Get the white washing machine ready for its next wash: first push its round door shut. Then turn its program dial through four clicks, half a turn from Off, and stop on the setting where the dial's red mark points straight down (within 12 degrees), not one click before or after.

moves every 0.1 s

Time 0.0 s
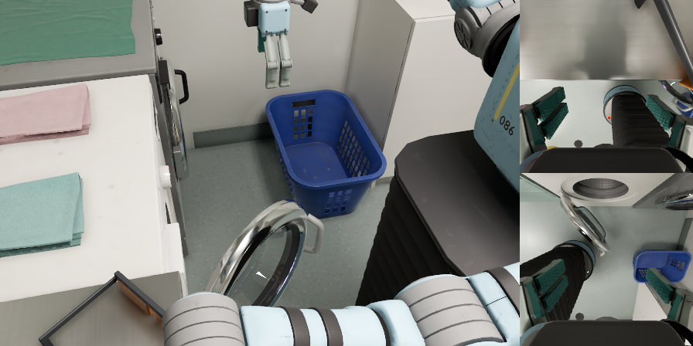C545 R506626448500600500479500598120e557541465 L490646289500600500479500598120e546607301

R500500500500500500460
R500508504500499501460
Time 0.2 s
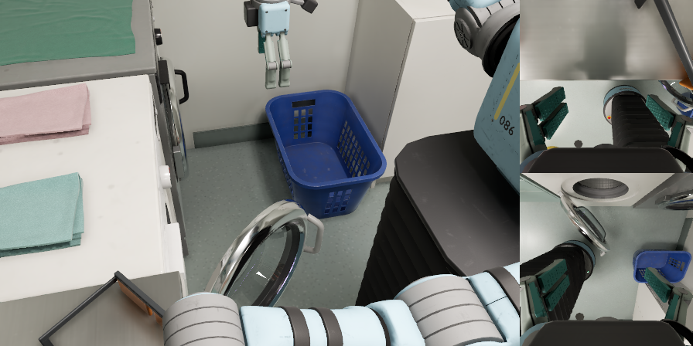C545 R506626448500600500479500598117e557541465 L490646289500600500479500598120e546607301

R501521511500497502460
R501535517499495504460
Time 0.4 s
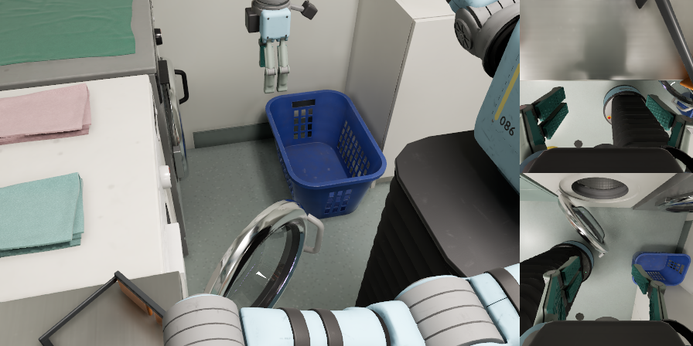C545 R506632451498600500476500597072e557544468 L490647289500600500479500598120e546607301

R502545520499493505460
R504551518499492507460
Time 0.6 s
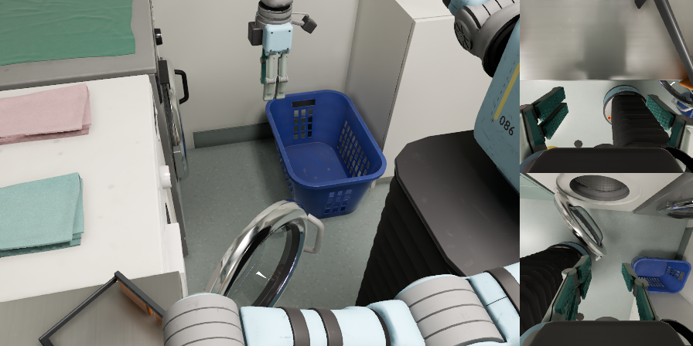C545 R506642455494600498471501596043e557552474 L490646289500600500479500598120e546607301

R506553515499492508460
R508554510499492509466
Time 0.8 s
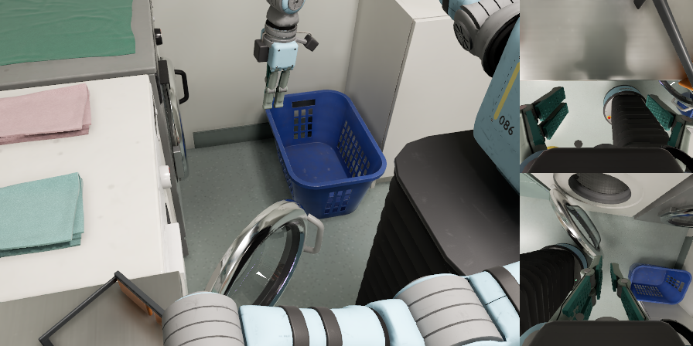C545 R508654458489599495465500594004e560564482 L490646290500600500479500598120e546607301

R509553504499492510500
R511553499498492512500
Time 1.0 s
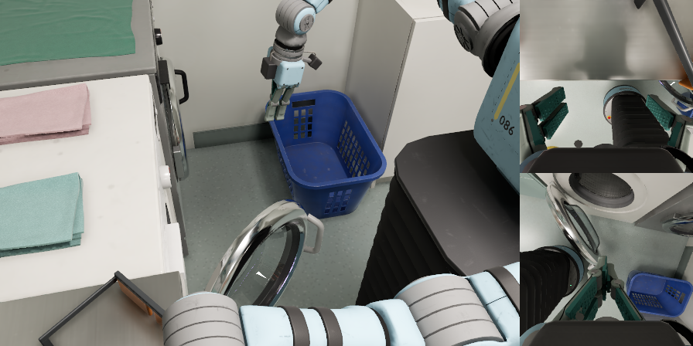C545 R510665459482598493460499592000e564575487 L490646289500600500479500598120e546607301

R512553493498492513500e534566515
R514551487498492515500e536563506
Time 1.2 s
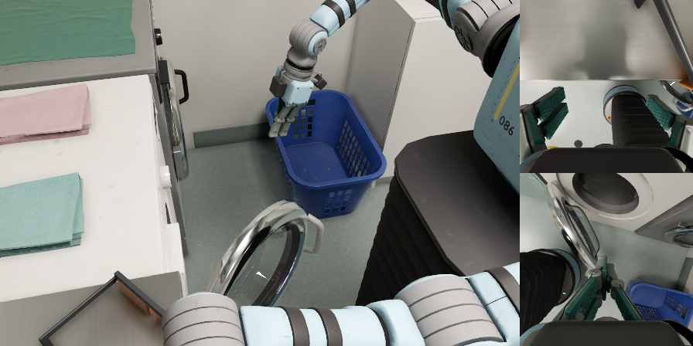C545 R512677457473596490455497589000e572590490 L490646290500600500479500598120e546607301

R516549481498492517500e545570498
R516545473498494518500e555576487
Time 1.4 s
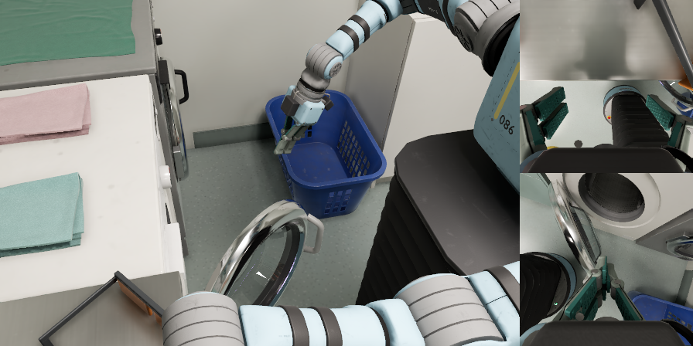C545 R515687453462592486450493586000e581604490 L490646290500600500479500598120e546607301

R516540468499495519500
R516532464499496520500
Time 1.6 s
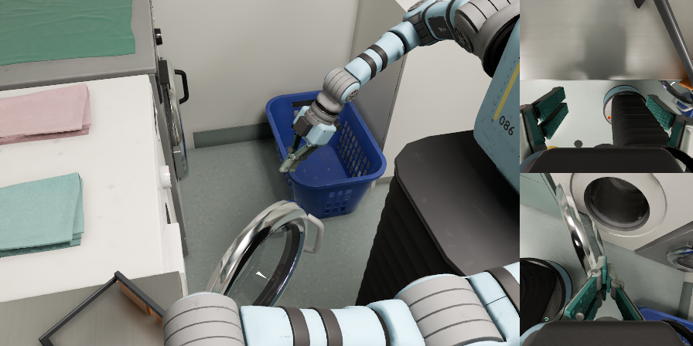C545 R519695446451586484449487585000e593621485 L490646290500600500479500598120e546607301

R515525462500497520500
R513521458502497520500
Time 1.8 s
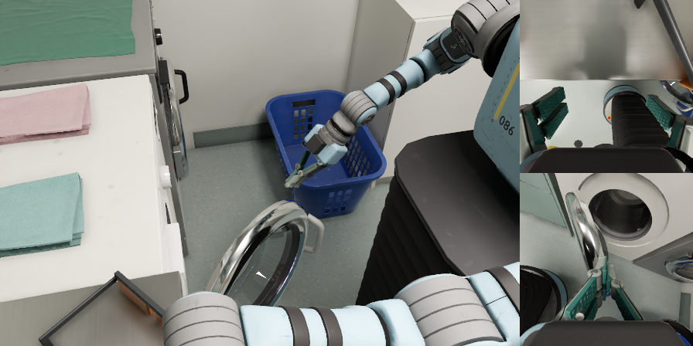C545 R522700438439578483449479584000e605633476 L490646290500600500479500598120e546607301

R510519454503498520500
R504521453503498518500
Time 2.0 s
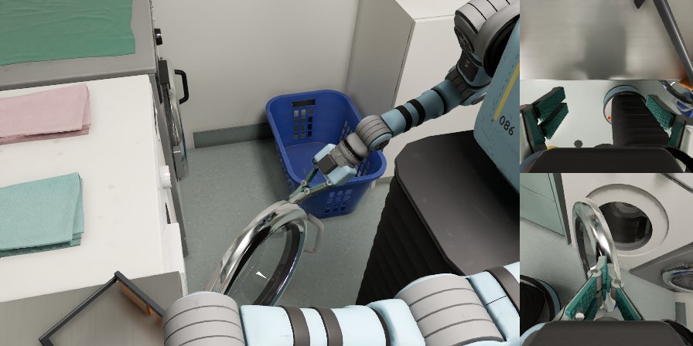C545 R523704428429569484452470583000e616643461 L490646290500600500479500598120e546607301

R497525454504497515500
R490528465503496511500
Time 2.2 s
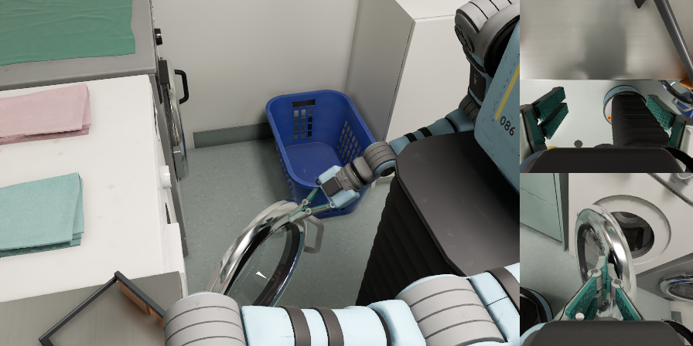C545 R522710419423562485454462580000e620650445 L490646289500600500479500598120e546607301

R485529482501497506500
R482523499501498502500
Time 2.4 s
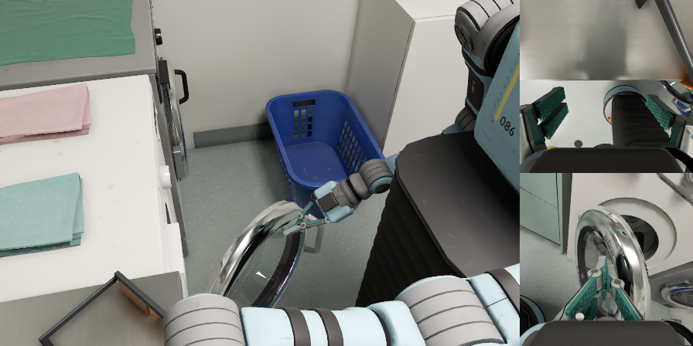C545 R518716417421559484454460579000e617654438 L490647289500600500479500598120e546607301

R482512510
R480504518503499499500
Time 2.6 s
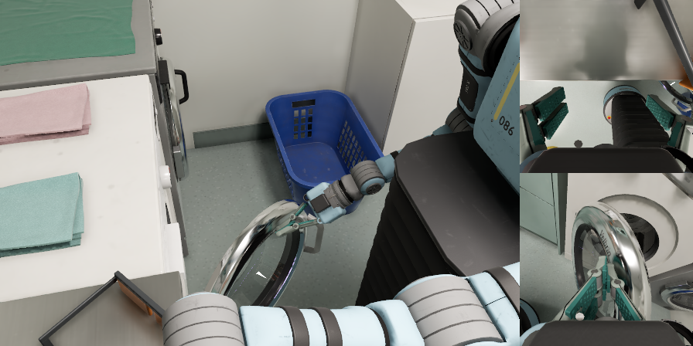C545 R515718418421558483454459579000e613655438 L490647289500600500479500598120e546607301

R476501522505499498500
R468500526507499497500
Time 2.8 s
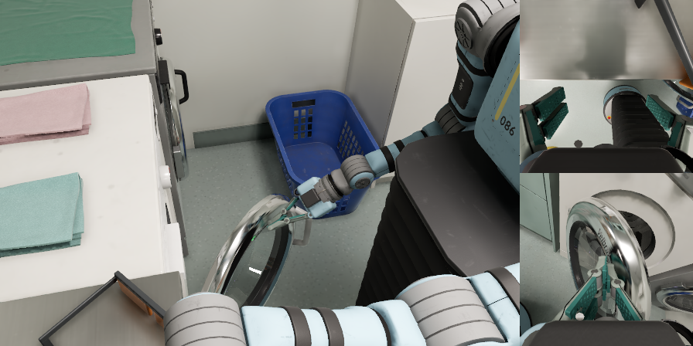C545 R509718424422560485452457576000e608656441 L490646289500600500479500598120e546607301

R463500527508499496500
R457500528509499497500 L500500500
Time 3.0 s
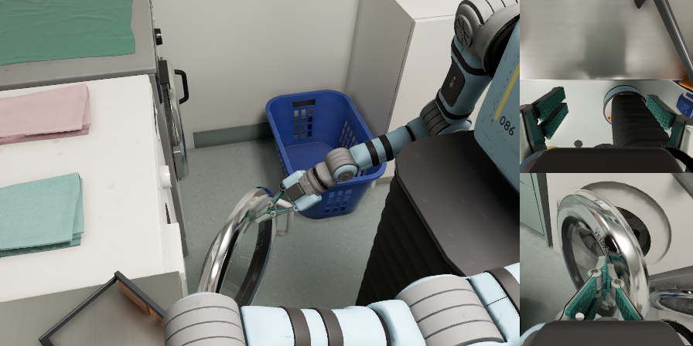C545 R500718430423563488450454573000e600656444 L490646289500600500479500598120e546607301

R456500525510499497500
R454499521510499497500
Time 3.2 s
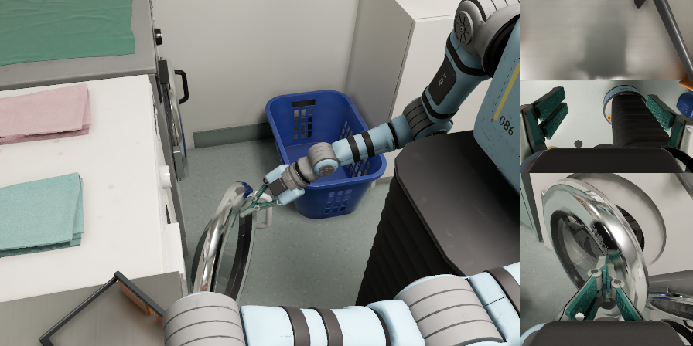C545 R493718434424565490449451570000e591656445 L490646289500600500479500598120e546607301

R452499517510500497500
R453499513509500497500
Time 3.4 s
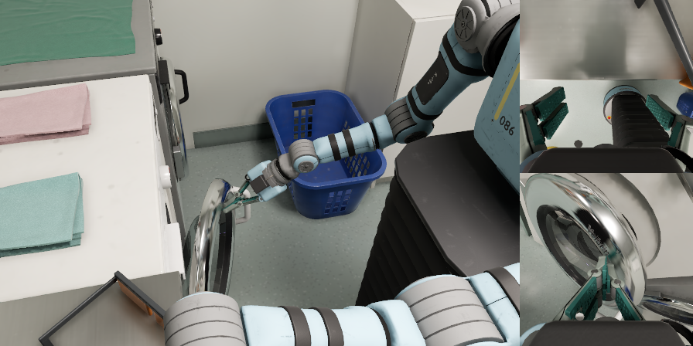C545 R480718438426567495447446566000e581656443 L490646289500600500479500598120e546607301

R458499509509500497500
R465499506508500497500
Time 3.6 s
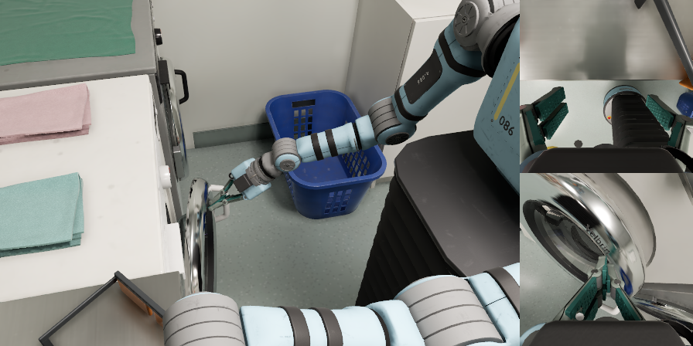C545 R472718440427568499446444562000e571654441 L490646289500600500479500598120e546607301

R470499503506500498500
R477499501505500498500
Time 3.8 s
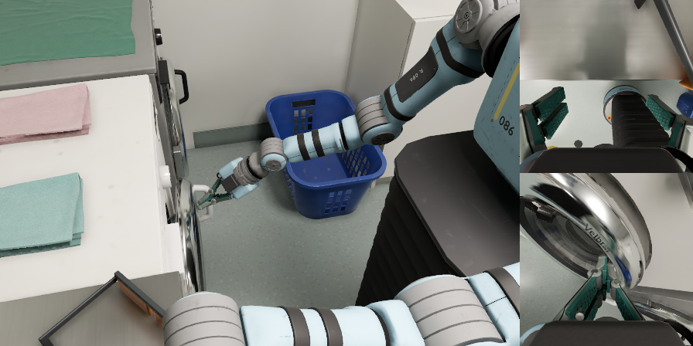C545 R466718441428569501445442560000e563652438 L490646289500600500479500598120e546607301

R483499500504500498500
R486499499503499499500
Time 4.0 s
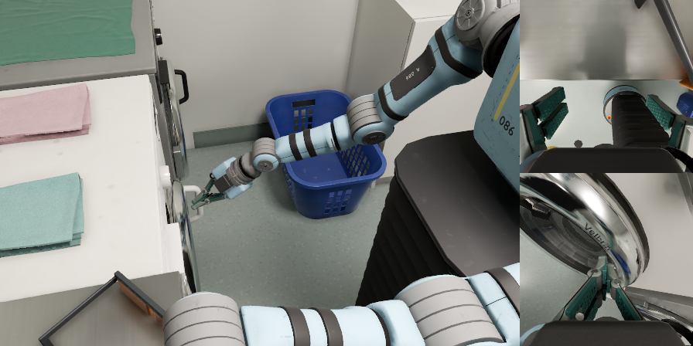C545 R462718441429570502444441558000e558650436 L490646289500600500479500598120e546607301

R489500499502500499500
R494499500502500501500
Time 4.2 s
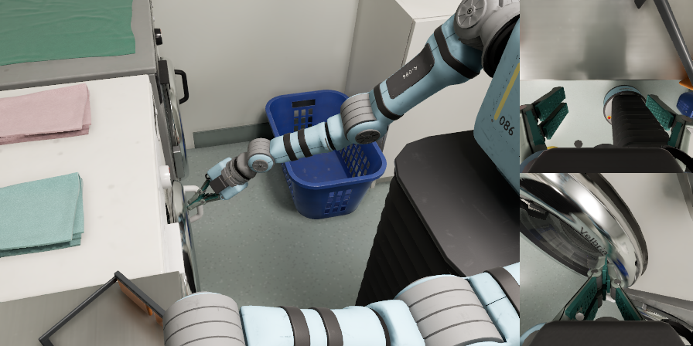C545 R461718441429571503443441557000e554648434 L490646289500600500479500598120e546607301

R500497500502499505500
R504492500502498510500
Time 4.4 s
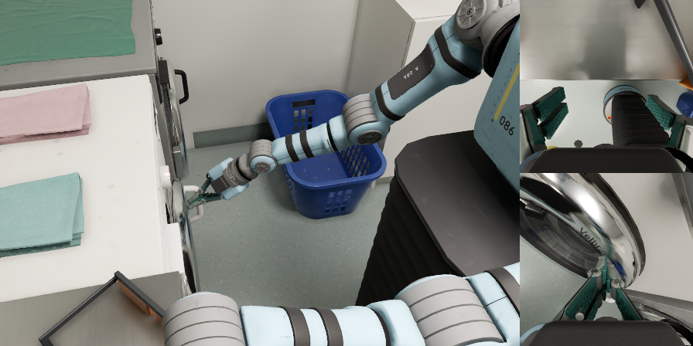C545 R461717441426567503446437556000e555648434 L490646289500600500479500598120e546607301

R508488499502498513540
R509483497501497516540
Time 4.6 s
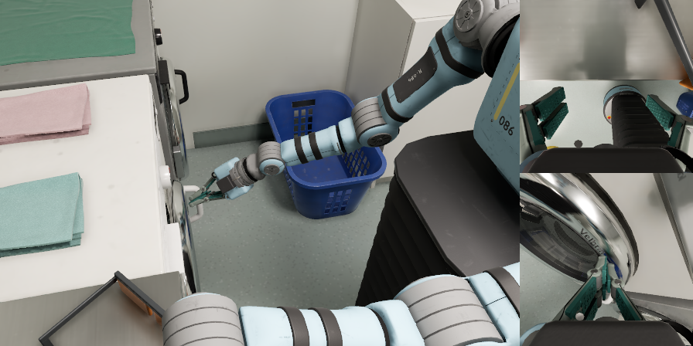C545 R462714440419559503452431554003e561651436 L490646289500600500479500598120e546607301

R509478494499497518540
R508474491498496518540
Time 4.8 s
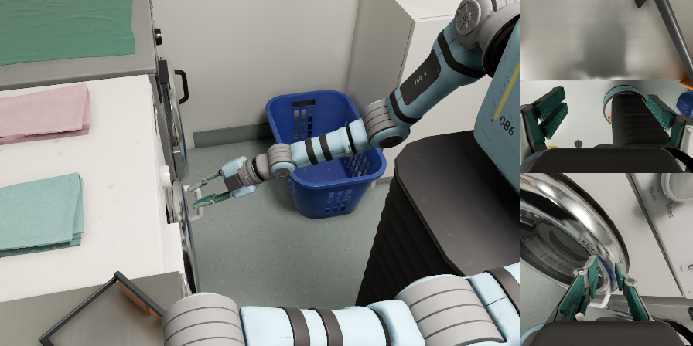C545 R464709439413548500459426554038e567653437 L490646289500600500479500598120e546607301

R506471489498495519540
R504470488497495518526
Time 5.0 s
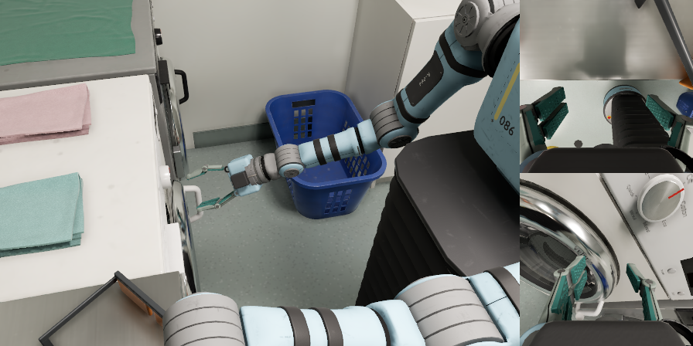C545 R465703437407537496467422553074e572655439 L490646289500600500479500598120e546607301

R502467486496494518500
R499466486495494518500
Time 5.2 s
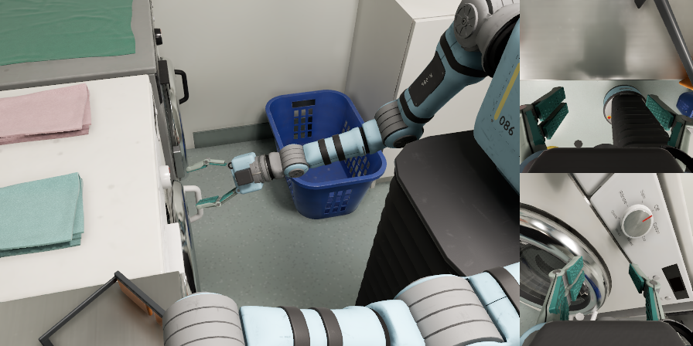C545 R465696434404525492475420555075e575655440 L490646289500600500479500598120e546607301

R496467485494493517500
R492470487494493515500
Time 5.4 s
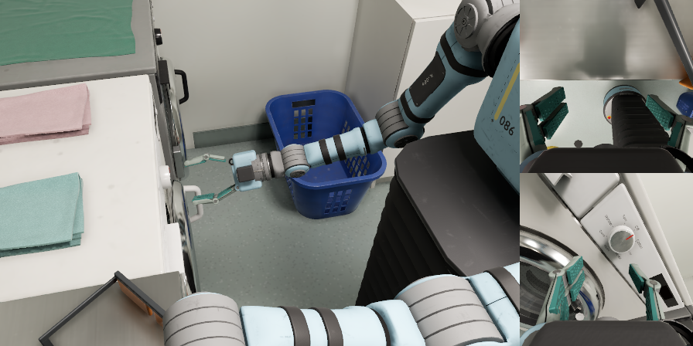C545 R464689431402513486481420557074e575656440 L490646289500600500479500598120e546607301

R489474489494494513500
R489482492495495509500
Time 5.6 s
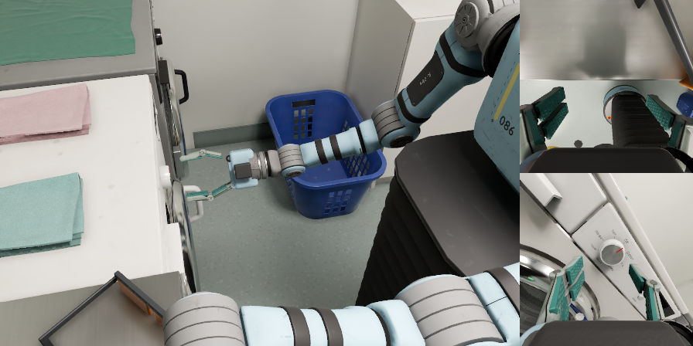C545 R461684429402504482486421560075e573655439 L490646289500600500479500598120e546607301

R490488494496496506500
R494494497
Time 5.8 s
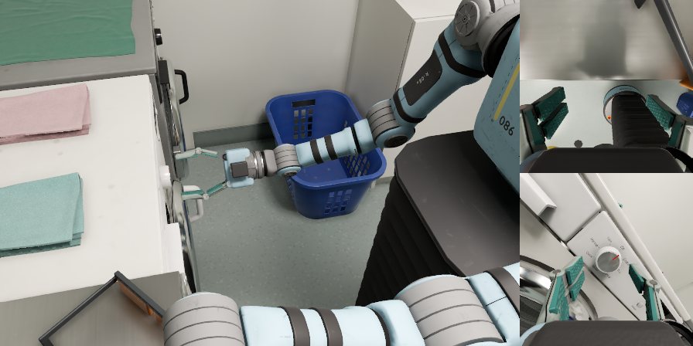C545 R459682428402500479487422561075e570654439 L490646289500600500479500598120e546607301

R498498499499499501500
R500499500
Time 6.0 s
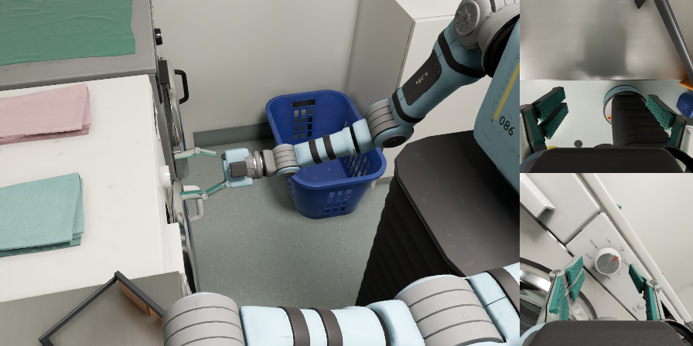C545 R459682428402500479487423562075e569654438 L490646289500600500479500598120e546607301

hold
R500500500500500500496
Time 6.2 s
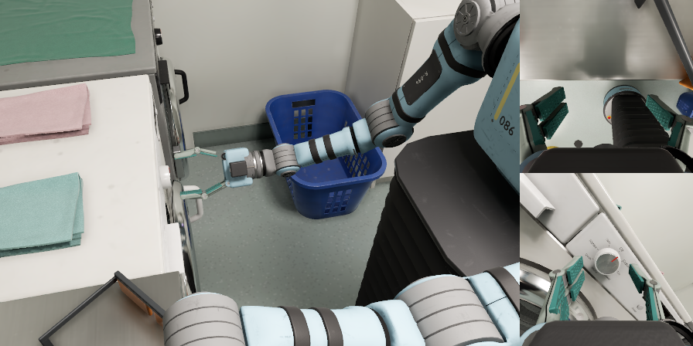C545 R459682428402500479487422562075e569654439 L490646289500600500479500598120e546607301

R495500500
R488499498500500500487
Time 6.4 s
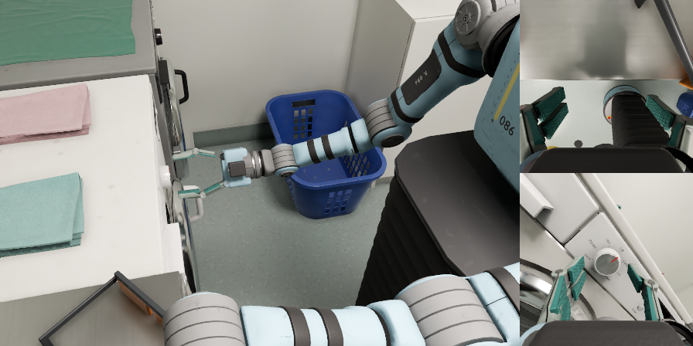C545 R458682428402500479487422562068e568654438 L490646289500600500479500598120e546607301

R485498497
R487499498
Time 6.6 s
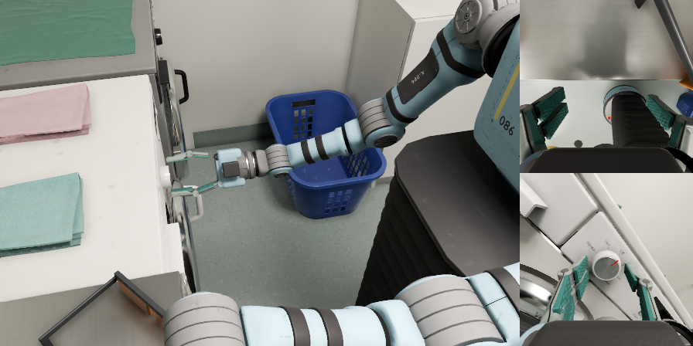C545 R454681427402499479487422562060e564653437 L490646289500600500479500598120e546607301

R492499499
hold
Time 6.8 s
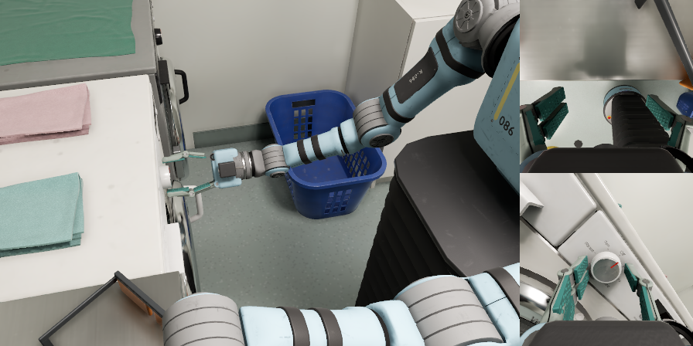C545 R453681427402500479487423562060e562652436 L490647289500600500479500598120e546607301

hold
R500500500501500500478
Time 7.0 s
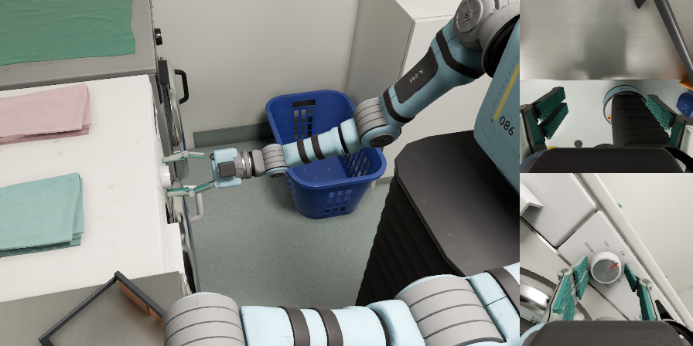C545 R453681427402500479487422562060e562652436 L490646289500600500479500598120e546607301

hold
hold
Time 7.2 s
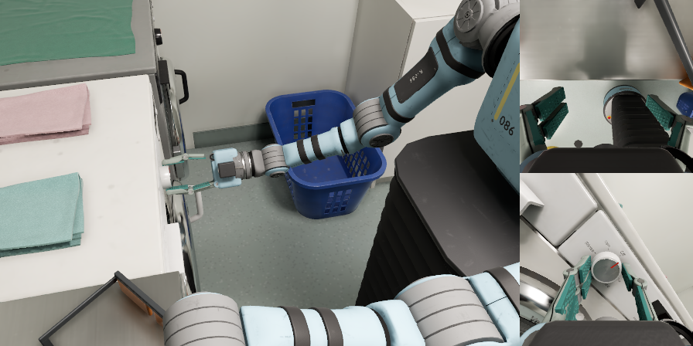C545 R453681427402500479487422561049e561652436 L490646289500600500479500598120e546607301

hold
hold
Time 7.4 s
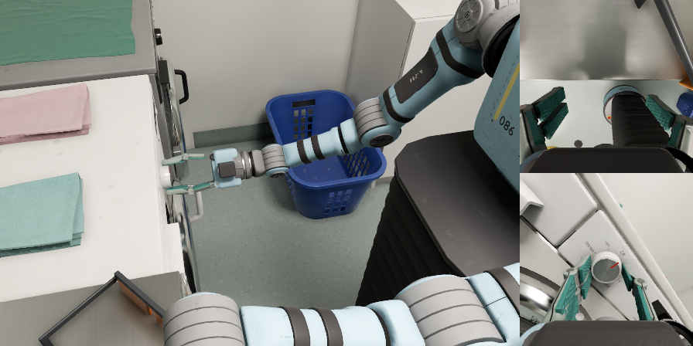C545 R453681427402500479487422561049e561652436 L490646289500600500479500598120e546607301

R500500500491500498500
R500500500477500495500
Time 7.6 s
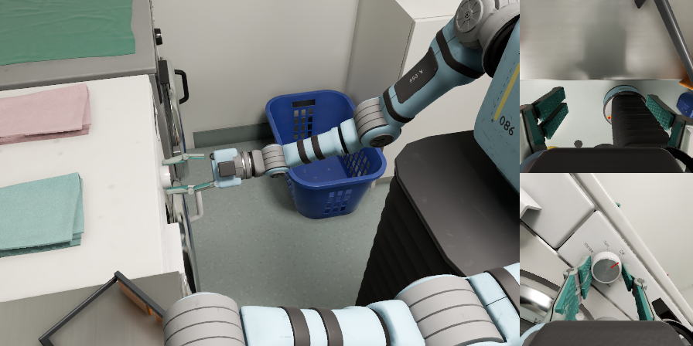C545 R453681427402500479485429568049e561652436 L490646289500600500479500598120e546607301

R500500500463500492500
R500500500454500490500
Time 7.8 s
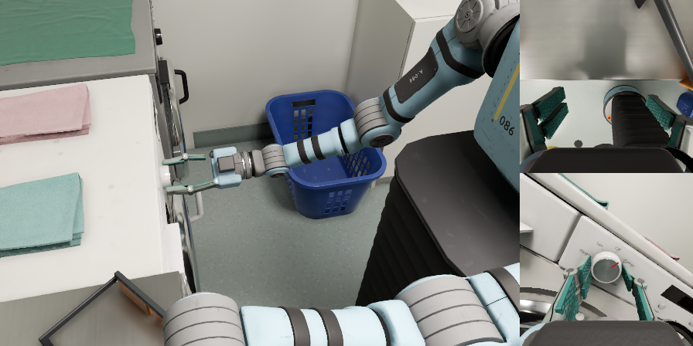C545 R453681427402500479481453586049e561652436 L490646289500600500479500598120e546607301

R500500500449500489500
R500500500445500488500
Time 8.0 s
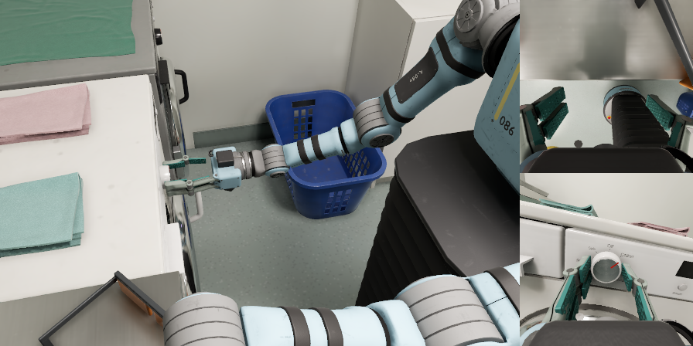C545 R453681427402500479479481596049e562652436 L490646289500600500479500598120e546607301

R500499500445500488500
R500499501446500489500
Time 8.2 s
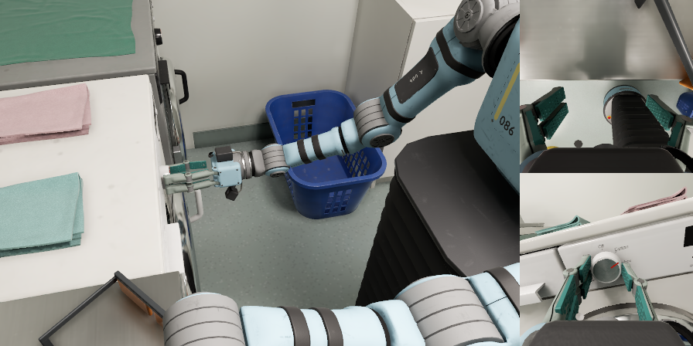C545 R453681427402501479480532592049e562652436 L490646289500600500479500598120e546607301

R500499501446500489500
R500499501446501489500
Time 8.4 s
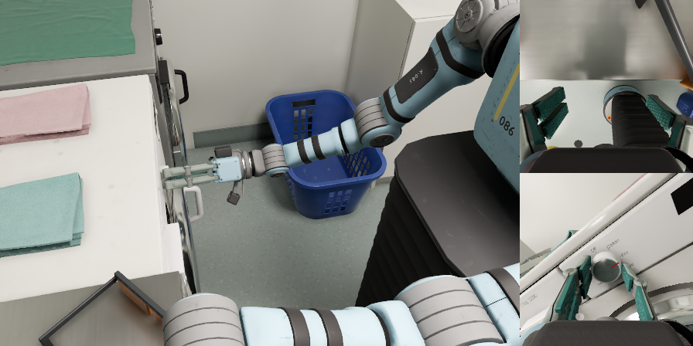C545 R453681427402500479483559579049e562652436 L490646289500600500479500598120e546607301

R500500501445501489500
R500500501445501488500
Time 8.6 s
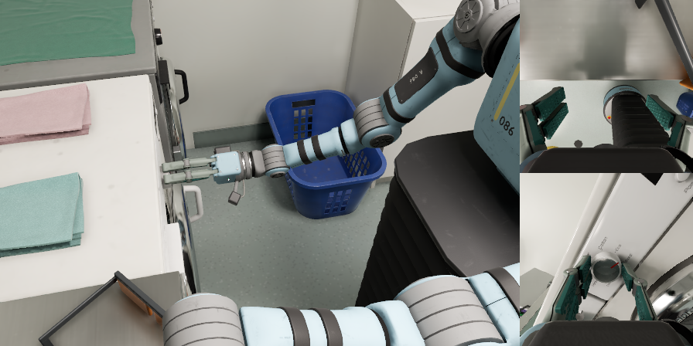C545 R453681427402500479491591541049e562652436 L490646289500600500479500598120e546607301

R499500501445500488500
R499500501445500488500
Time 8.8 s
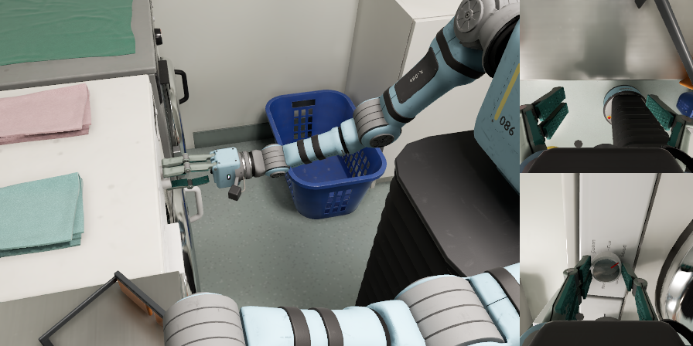C545 R453681427402500478500600501049e562652436 L490646289500600500479500598120e546607301

R499500501449500489500
R499500501456501490500
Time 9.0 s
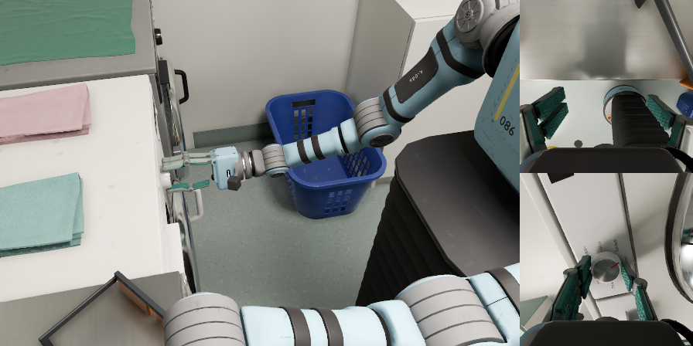C545 R453681427402500478506596473049e561652436 L490646289500600500479500598120e546607301

R499500501466501492500
R499500501476500495522
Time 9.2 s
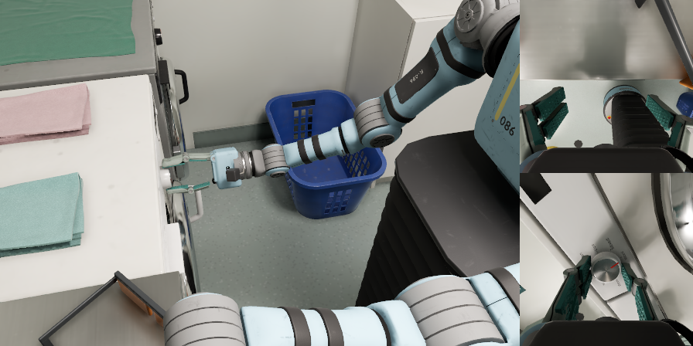C545 R453681427402500479512583445049e562652436 L490646289500600500479500598120e546607301

R499500501486500497500
hold
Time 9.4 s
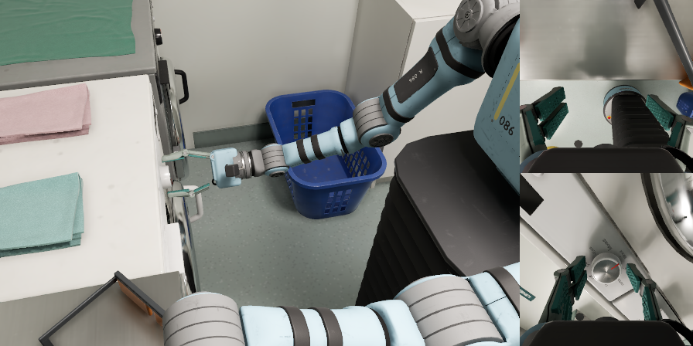C545 R453681427402500479514578439072e561652436 L490646289500600500479500598120e546607301

R501500500499501500500
hold
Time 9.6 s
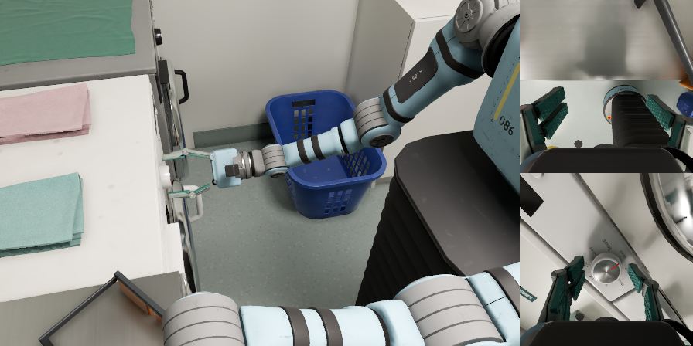C545 R453681427402500479513578438071e562652436 L490646289500600500479500598120e546607301

R506500501
R515500503
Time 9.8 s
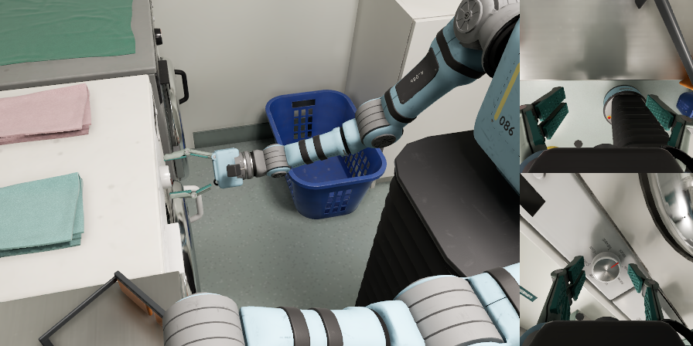C545 R455681427402500479513578438071e563652436 L490646289500600500479500598120e546607301

R529500507
R543499509
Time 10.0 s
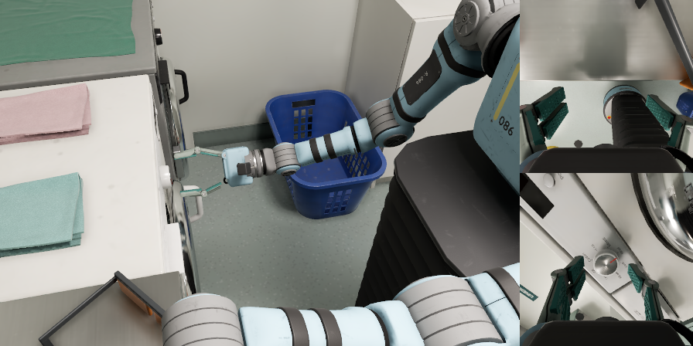C545 R461681429402501480514578438071e570654439 L490647289500600500479500598120e546607301

R550499510
R550499510
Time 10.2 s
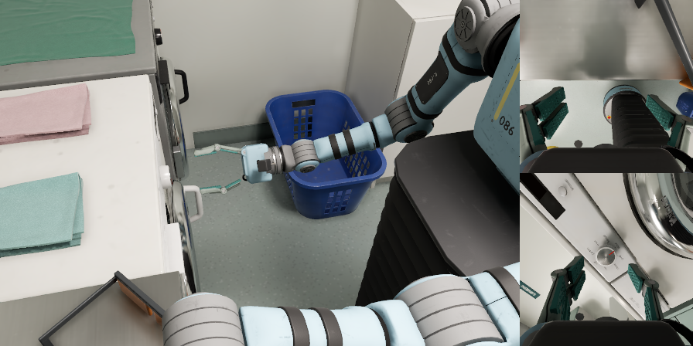C545 R472681431402501480514578438071e581655444 L490646289500600500479500598120e546607301

R540499509
R531500506
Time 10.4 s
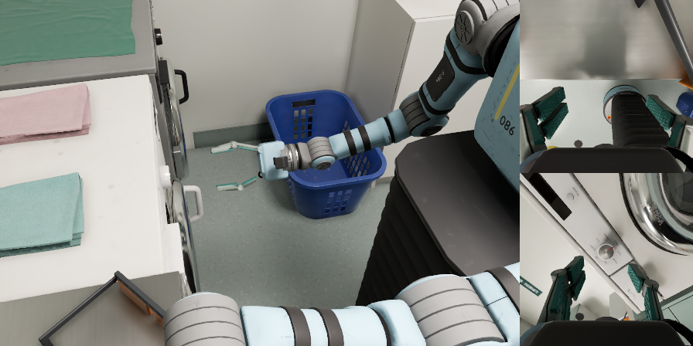C545 R481681433402501479514578438071e590655448 L490646289500600500479500598120e546607301

R517500504
R507500501
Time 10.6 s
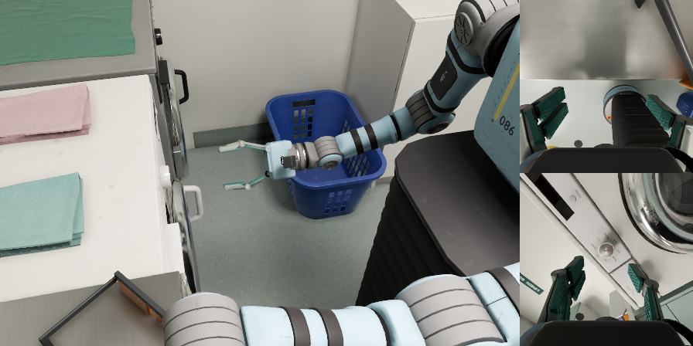C545 R483681433402501479513578438071e593654450 L490646289500600500479500598120e546607301

hold
R500500500
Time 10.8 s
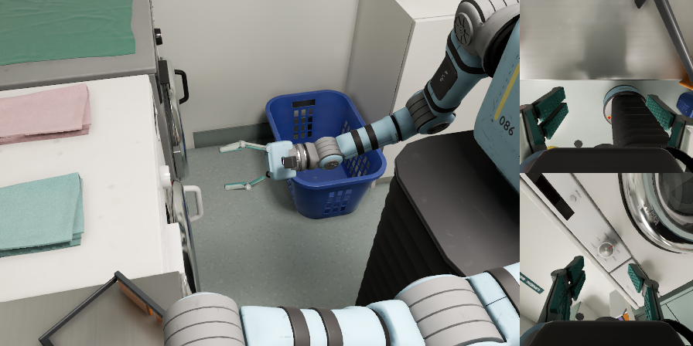C545 R484681433402500479513578438071e594654450 L490646289500600500479500598120e546607301

hold
hold
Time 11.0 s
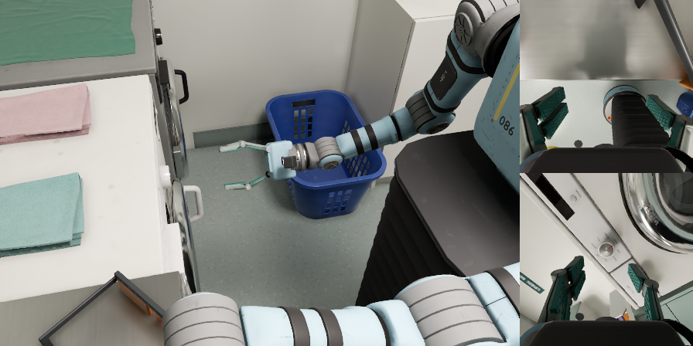C545 R483681433402500479513578438071e593654450 L490646289500600500479500598120e546607301

hold
hold
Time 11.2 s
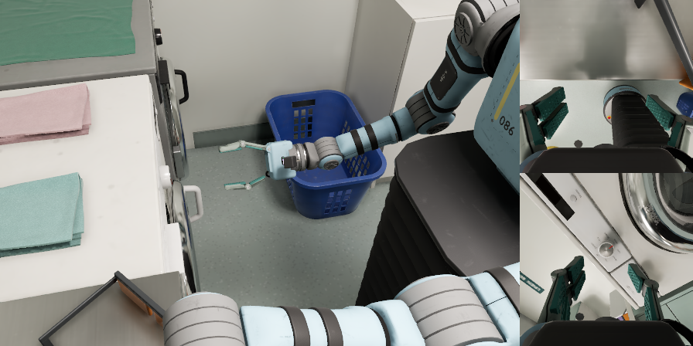C545 R483681433402500479513578438071e593654450 L490646289500600500479500598120e546607301

hold
hold
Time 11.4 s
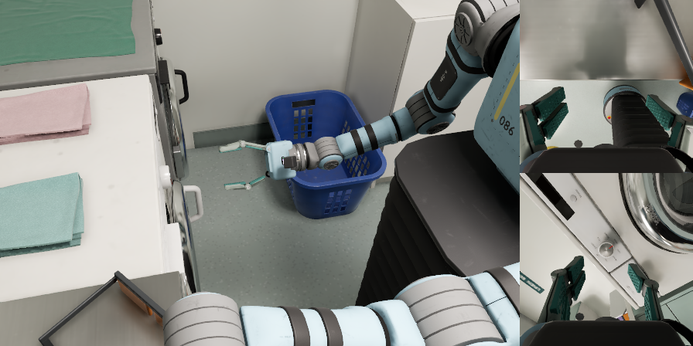C545 R483681433402500479513578438071e593654450 L490646289500600500479500598120e546607301

done
